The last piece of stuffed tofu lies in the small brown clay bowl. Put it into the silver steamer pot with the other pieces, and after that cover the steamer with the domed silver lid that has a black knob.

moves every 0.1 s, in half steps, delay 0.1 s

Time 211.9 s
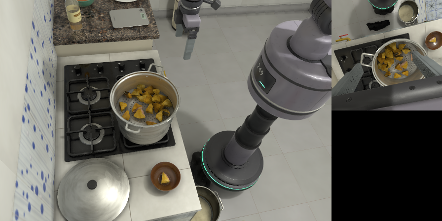C555 R529662435500600500522500402110e596551440

hold
R500498492500496500500
R498498482500488500495
R496498472500480500500
R496496464500476500496
R498496458500472500500
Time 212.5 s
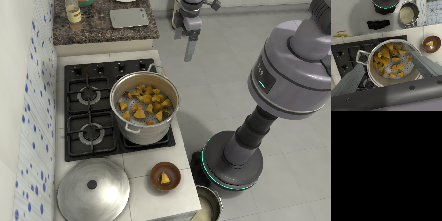C555 R529662431500600500532500405101e596551439

R498496454500470500495
R496496452500468500500
R494496448498466500496
R496494448498464500500
R496494450500464500496
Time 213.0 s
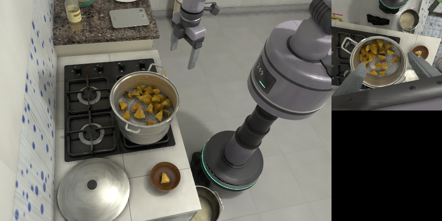C555 R528660417500600500560500420092e596553433

R496494448500466500500
R496494448498466500495
R494496448498466500500
R496496448498466500496
R496494448498466500500
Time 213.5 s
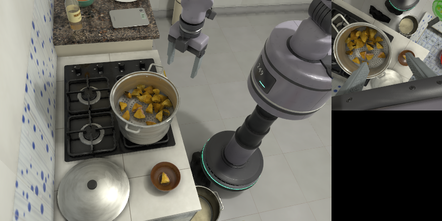C555 R527659404500600500581500442083e595555426

R496494450500466500496
R494496450500466502500
R496496448498466500495
R496496448498464500500
R496494448498464500496
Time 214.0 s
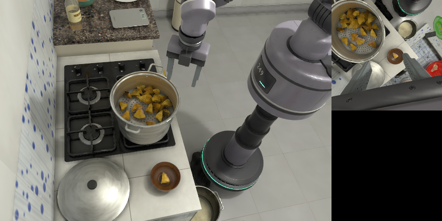C555 R526657388501600500597500476070e593559419

R496494448500466500500
R494494448500466502495
R496496448498466500500
R496496450498466500496
R494496450498466502500
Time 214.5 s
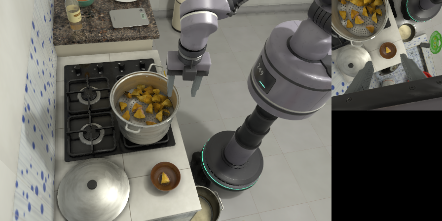C555 R525656374501600500600499510057e591564412

R494494448498466502496
R496496448500466500500
R496496448500466500496
R494496450498468500500
R496496456498470500500
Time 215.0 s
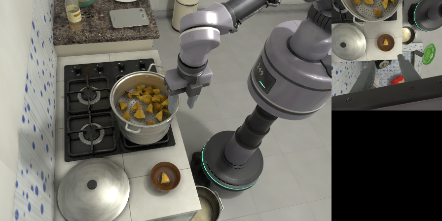C555 R524654361500600501592500539049e589572404

R496496462498472500500
R496496466498478500500
R498500478500486502500
R498502490500494502497
hold
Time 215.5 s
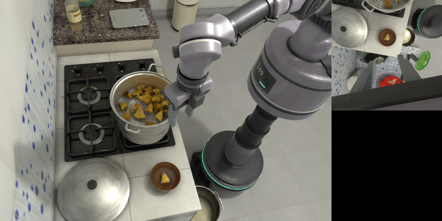C555 R524654351500600500581500559049e588581398

hold
hold
hold
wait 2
R500502500
R500510500e500510500
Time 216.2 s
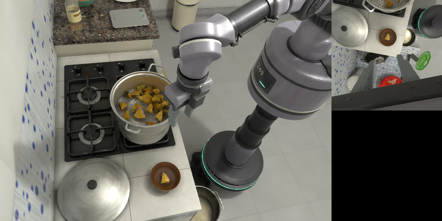C555 R523653351500600500580500559046e588581398

R500518500e500520500
R500522500e500526500
R500528500e500530500
R500536500e500536500
R500540500e500540500
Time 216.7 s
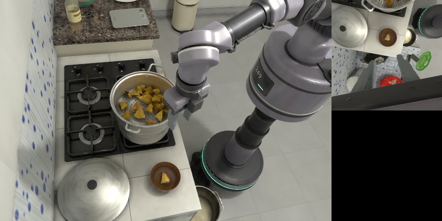C555 R523659351500600500580500559046e588586398

R500546500e500542500
R500552500e500542500
R500548500e500542500
R500542500e500542500
R500542500e500542500
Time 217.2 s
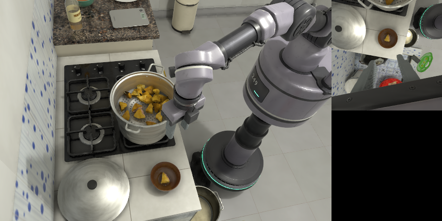C555 R523672351500600500580500559046e587598398

R500542500e500540500
R500542500e500540500
R500542500e500540500
R500538500e500540500
R500540500e500540500
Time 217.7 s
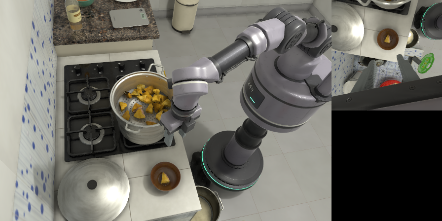C555 R523684351500600500580500559046e587610398

R500540500e500540500
R500538500e500540500
R500540500e500540500
R500540500e500540500
R500538500e500540500
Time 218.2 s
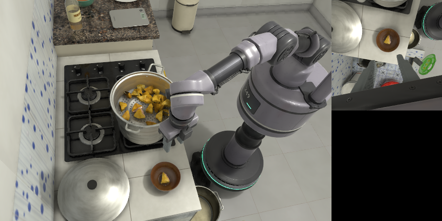C555 R523695351500600500580500559046e587621398

R500538500e500540500
R500542500e500540500
R500542500e500540500
R500540500e500540500
R500538500e500540500
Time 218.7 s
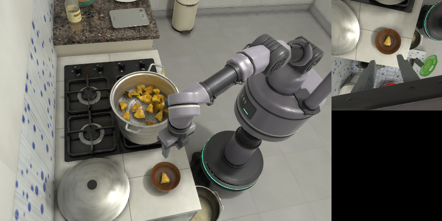C555 R523706351500600500580500559046e587632398

R500540500e500540500
R500540500e500540500
R500542500e500540500
R500540500e500540500
R500540500e500540500
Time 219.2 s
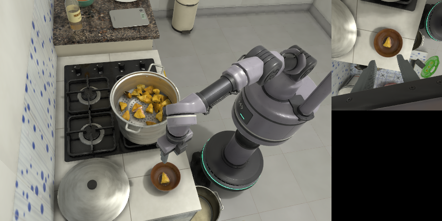C555 R523718351500600500580500559046e587643398

R500536500e500540500
R500540500e500540500
R500542500e500540500
R500540500e500540500
R500540500e500540500
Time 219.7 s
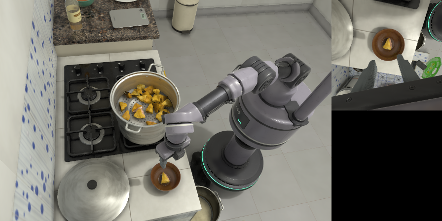C555 R523729351500600500580500559046e587655398

R500540500e500540500
R500538500e500540500
R500538500e500540500
R500540500e500540500
R500540500e500540500
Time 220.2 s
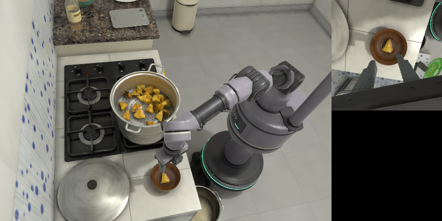C555 R523740351500600500580500559046e587666398

R500536500e500540500
R500532500e500540500
R502526500e500534500
R500518500e500524500
R500510500e498512500
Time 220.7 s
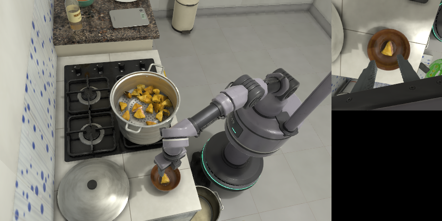C555 R523749351500600500580500559046e588676398

R500506500
hold
hold
hold
R500520502500502500500
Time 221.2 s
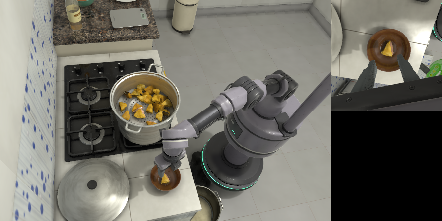C555 R523750351500600500580500559046e588678398

R502538502500504500500
R502550500500504500500
R502558502500504500500
R502564502500506500500
R500562502
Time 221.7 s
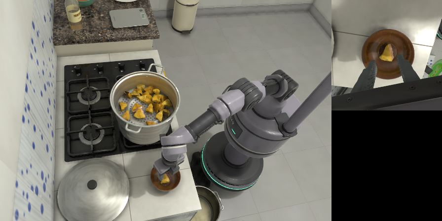C555 R524763351500600500583500556046e587679398

R500554500
R500546500
R500534498
R502524500
R500512500
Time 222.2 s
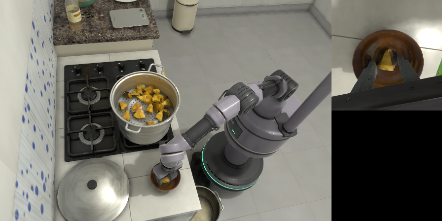C555 R524776351500600500583500555046e585684397

hold
hold
R500500500500500500497
hold
hold
R500500500500500500497
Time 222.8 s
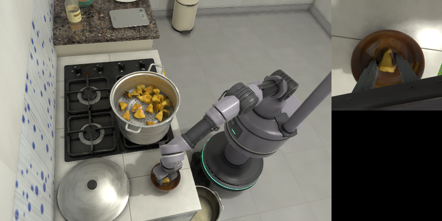C555 R524777351500600500583500555043e585685396

hold
R500500500500500500497
hold
R498500500500500500497
hold
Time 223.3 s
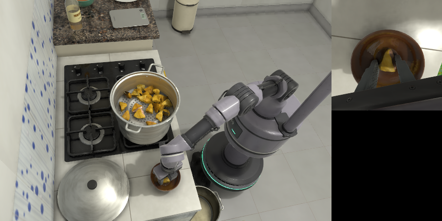C555 R524777351500600500583500555034e585685396

R500502500500500500497
hold
hold
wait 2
R500476500
R500452502
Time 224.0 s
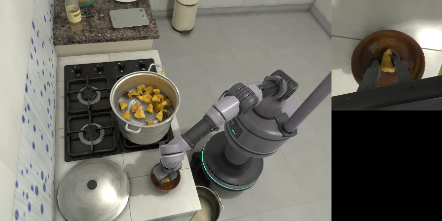C555 R524777351500600500583500555032e585685396

R498434504498502502500
R494422506498504502500
R492410514498506504500
R486402520496506508500
R484398524494508510500
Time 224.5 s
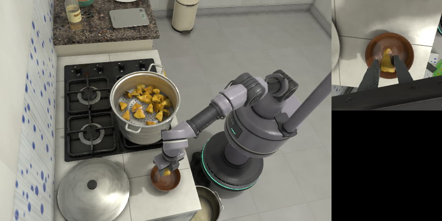C555 R522755354496600498585504553032e588675400

R484398524494508510500
R482398526496508510500
R482398528496508510500
R478402534496508510500
R470410544496510508500
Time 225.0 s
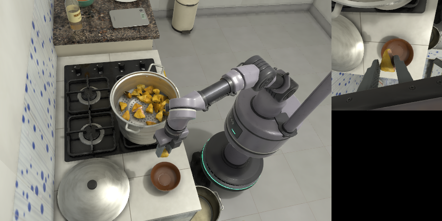C555 R517726361486599493588516545032e594661408

R462428560498510506500
R456446576498510506500
R450468586500510504500
R448486588502510500500
R452500582502510500500
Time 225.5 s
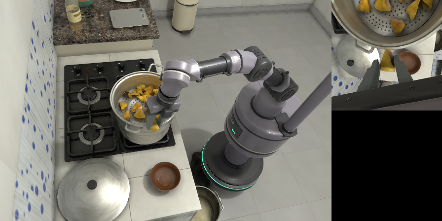C555 R505710380480598492591522536032e591659417

R458506574502508500500
R466506562502506500500
R472508548
R484504526500502500500
R496500508
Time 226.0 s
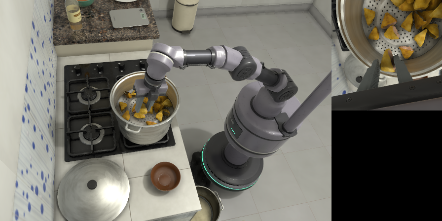C555 R495711397480598494593521531032e582666424

hold
R500500500
R498504500
R498518498500506500500
R496536498498512500500
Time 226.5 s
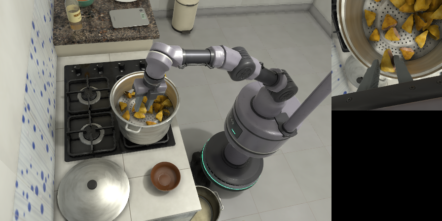C555 R495712398480598494593521530032e582667424

R494550496496516500500
R492560496496518500500
R492564496498516500500
R492562498498512500500
R492554498
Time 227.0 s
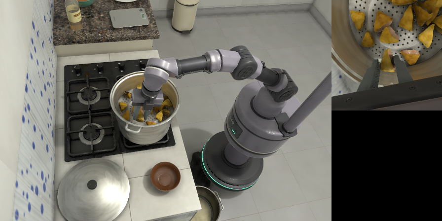C555 R493726397480598494596521517032e583666424

R494546498
R496536498
R496524500500500500511
R498512500
hold
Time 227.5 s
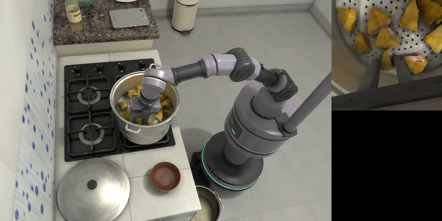C555 R492738396480598494597520514032e581668424

hold
R500500500
hold
hold
hold
R504476500
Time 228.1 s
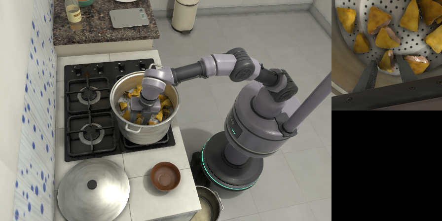C555 R492738396480598494597521514043e581668423

R506452502
R510434502
R508422502500500500500
R502412492502498506500
R494414476504496512506
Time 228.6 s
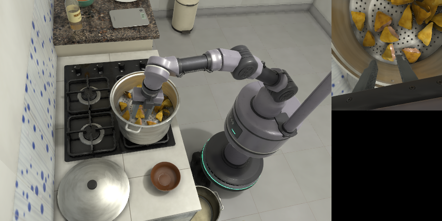C555 R493722396479598494596522515043e583665424

R478440454506492520500
R462470440508488528510
R456488434508486534500
R454494432508486536504
R454494430508488536500
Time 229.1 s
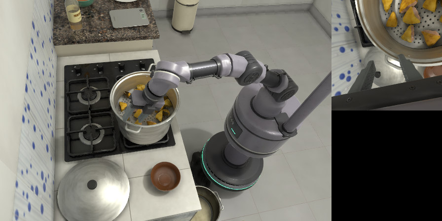C555 R485710383457590497587542526057e586665417

R454496428508488536503
R458498432510484534500
R460502438510484534503
R464510442512484534500
R468514446516482532500
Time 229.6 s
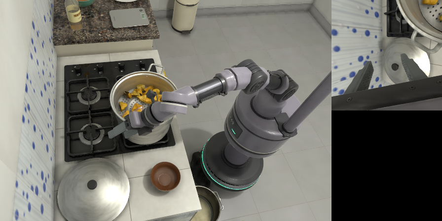C555 R474710365432573497566563540063e589667408

R472520454518480528500
R474526458520480526500
R478530464522480526500
R482536468522480524503
R484538474524480522500
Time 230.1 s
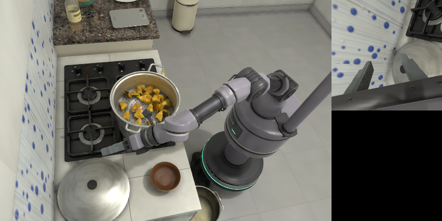C555 R468717354417555495540567563063e589671403

R486540476526480520500
R490544478526480518500
R492546482526480518500
R492548484526480516500
R492548486526480516500
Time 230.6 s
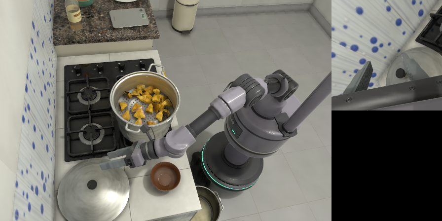C555 R465729348409541491516553583066e588676399

R494548488528482516500
R494546486528482516500
R494548486526480516500
R492548488526480516500
R492546486528482518500
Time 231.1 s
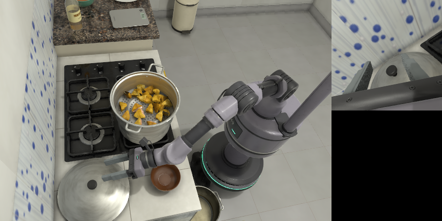C555 R463742345406531483493530595066e585684398

R494544486526482518500
R496540486524482514500
R496536490522484512500
R496532492518488512500
R496526494512490510500
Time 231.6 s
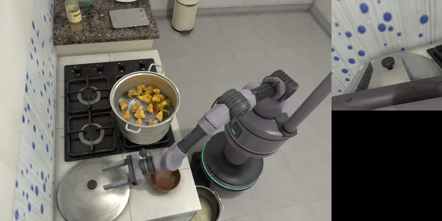C555 R462754341406523475475505597066e581694397

R498512496506494506500
hold
R500500500500500500500
hold
hold
R484504498500492500496
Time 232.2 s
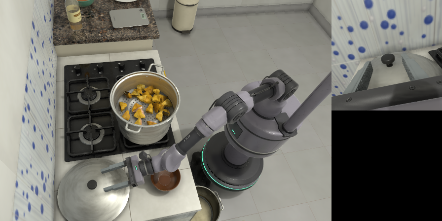C555 R461756340406521473472500596066e580698397

R468512496500486500491
R456520492500486500500
R452518488500488500488
R460514490
R472510492
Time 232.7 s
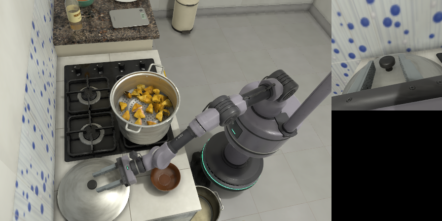C555 R454759339409521465464500593053e576711400

R486504492
hold
R500500498
R500502498500500500460
R500500500500500500460
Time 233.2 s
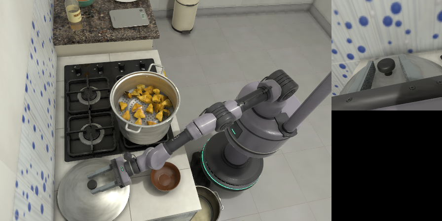C555 R449761337409521463462500593054e576722401

R500498500500500500460
hold
R500502500500500500460
R500502500
hold
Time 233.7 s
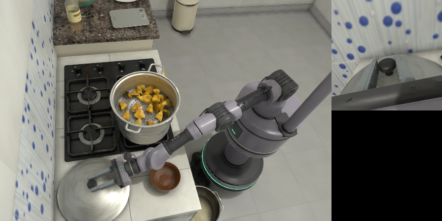C555 R449761337409521463462500593037e576722401

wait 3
R500488498
R502472498
R504454498
R504442498
R504432498
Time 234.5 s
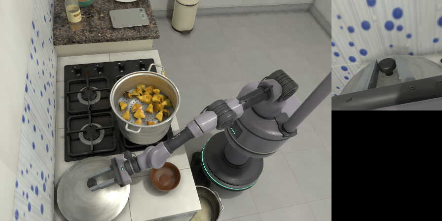C555 R449755337409521463462500593037e576715400

R506422498500502500500
R508414498500504500500
R510408498500506500500
R510404498500508500500
R510402498500508500500
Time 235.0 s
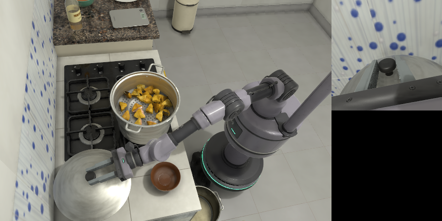C555 R450736336409521465464500593037e578697400

R510402498500508500500
R510402498500508502500
R510404498500506502500
R510404500500506500500
R516410514500512500500
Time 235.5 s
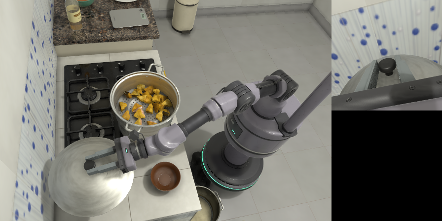C555 R453710336406521472471500596037e583684399

R524422534500516500500
R534442560500522500500
R540462580500526500500
R544476588500526500500
R546486590500526500500
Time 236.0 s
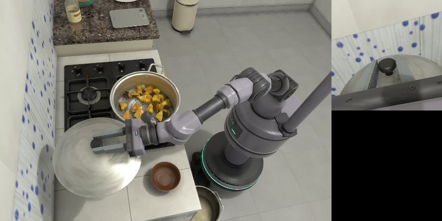C555 R461688348403521488488500599037e592668403

R546492592500524500500
R544496590500522500500
R544500592500520498500
R544506592500518498500
R544508590500518500500
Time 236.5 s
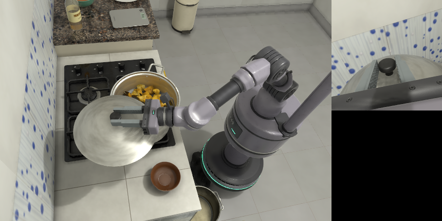C555 R473686373402521508508500600037e603651412

R542510590500518500500
R544512590500516500500
R544512590500516500500
R542510586500516500500
R538510580500516498500
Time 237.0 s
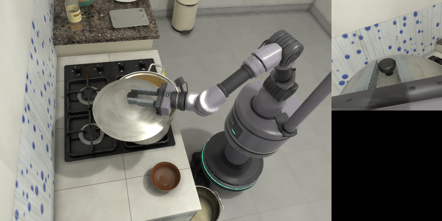C555 R485688398405520522522500598037e612642421

R534508572500514500500
R530508560500512500500
R526506550500510500500
R520504538500506500500
R510502522500504500500
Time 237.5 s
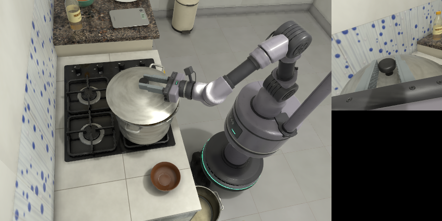C555 R494690417408521532533500594037e619637427

hold
hold
hold
R502514500
R502528500
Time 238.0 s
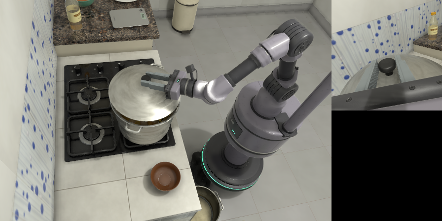C555 R495691419408521534535500594037e619637428

R502532500
R502530500
R500524500
R500518500500500500525
R502510500
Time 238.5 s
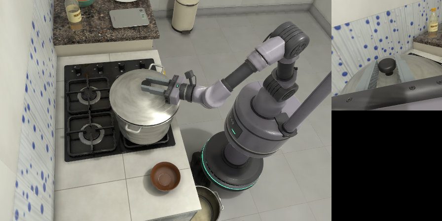C555 R496699419408521534535500594037e616639427

hold
hold
hold
hold
hold
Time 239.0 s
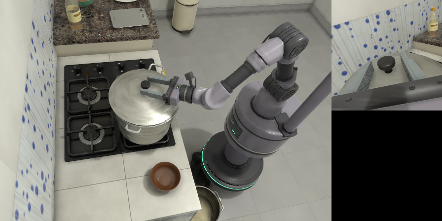C555 R496700419408521534535500594062e616639426

hold
R518490492
R536476486
R546456482
R546444482
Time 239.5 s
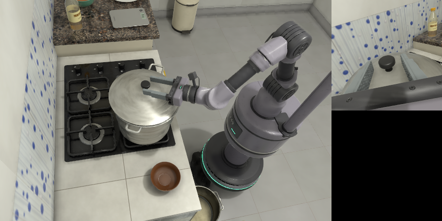C555 R500697418408521534535500594062e619637427

R542432482
R538426486
R532432488
R524444490
R512468494
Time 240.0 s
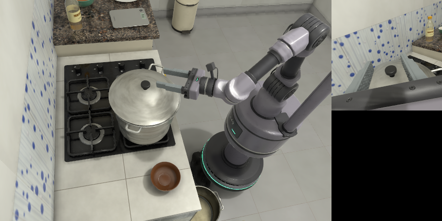C555 R511681414408521534534500594062e633632432

hold
R500498500
hold
hold
hold
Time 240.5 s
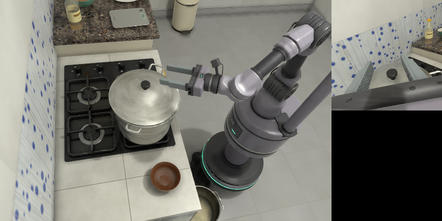C555 R513676413408521534535500594062e635632434

R490518504
R480538508
R472552508
R470560510500500500497
R466564514
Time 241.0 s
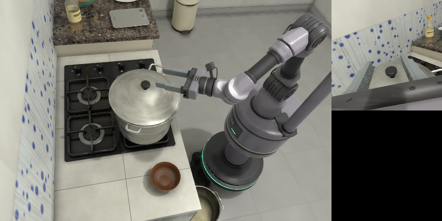C555 R509683414408521534535500594062e631633431

R462560516
R460546516
R462532514500500500495
R468522512
R476512510
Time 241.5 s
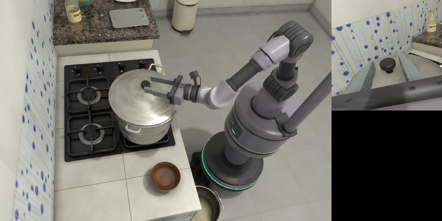C555 R499697418408521534535500594054e618638427

R490506504500498500500
R498500500
hold
R500500500500500500460
R500500500500500500460
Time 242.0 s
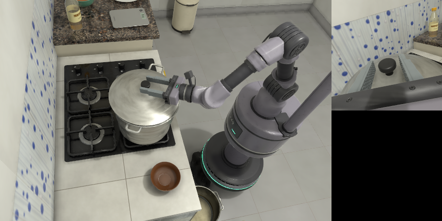C555 R495699419408521534535500594054e616639427

R500500500500500500460
hold
R500500500500500500460
R500500500500500500490
R500500500500500500490
R502500498500500500490
R506500498
R508500496
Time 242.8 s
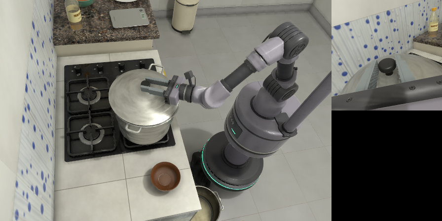C555 R495699419408521534535500594037e616639427

R508502496
R506506498
R506510498500500498525
hold
hold
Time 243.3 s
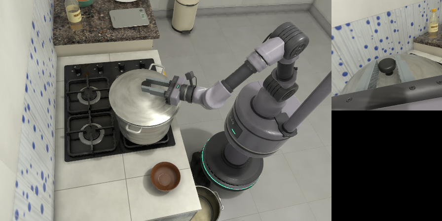C555 R496698419408520534535500594037e616639426

R504512500
hold
hold
hold
hold
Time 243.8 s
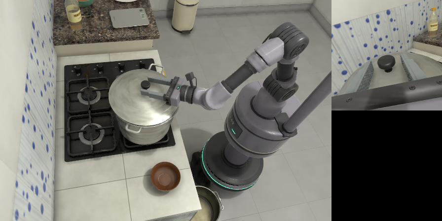C555 R497700419408521534535500594062e616639426

R496496502500500500492
R492492504500500500460
R494494502500500500460
R498498500500500500460
hold
R500500500500500500460
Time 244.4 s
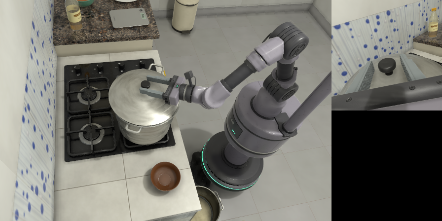C555 R495699419408521534535500594048e616639426

R500500500500500500490
R500498500500500500490
R500492500500500500490
R500484500
R506488498
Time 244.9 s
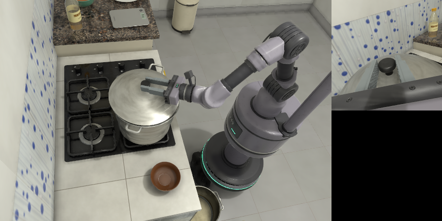C555 R495698419408521534535500594037e616639427

R510496498
R506504498
R502512498
R500514498
R502512500500500500525
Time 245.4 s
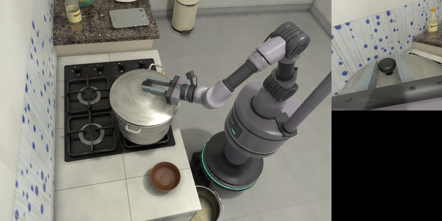C555 R497699419408521534535500594037e617638427

hold
R502504500
hold
hold
hold
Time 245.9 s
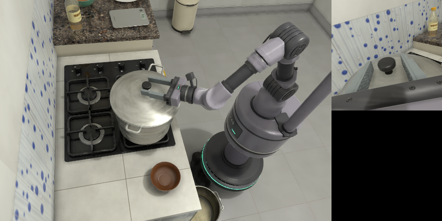C555 R497700419408521534535500594062e616639426

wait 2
R518490494
R536476486
R546458482
R546446482
R544432484
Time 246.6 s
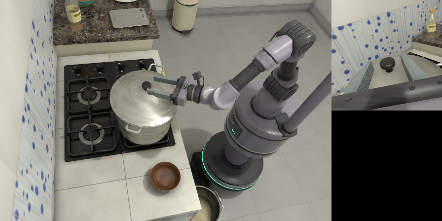C555 R504695416408521534534500594062e623636428

R538426486
R530432488
R524444490
R514468494
hold
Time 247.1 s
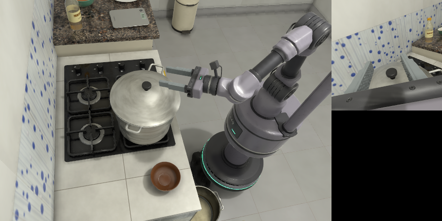C555 R514677413408521534534500594062e635632433

hold
hold
hold
hold
hold
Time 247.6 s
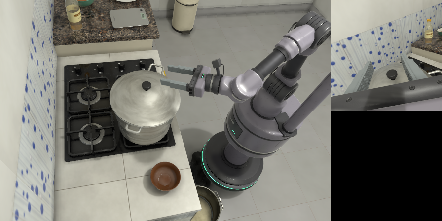C555 R514676412408521534535500594062e636631434

hold
hold
hold
hold
hold
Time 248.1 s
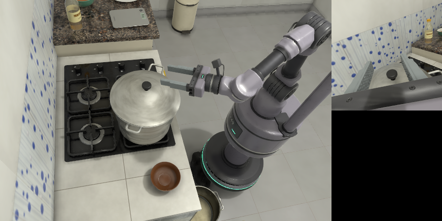C555 R514676412408521534535500594062e636631434

done
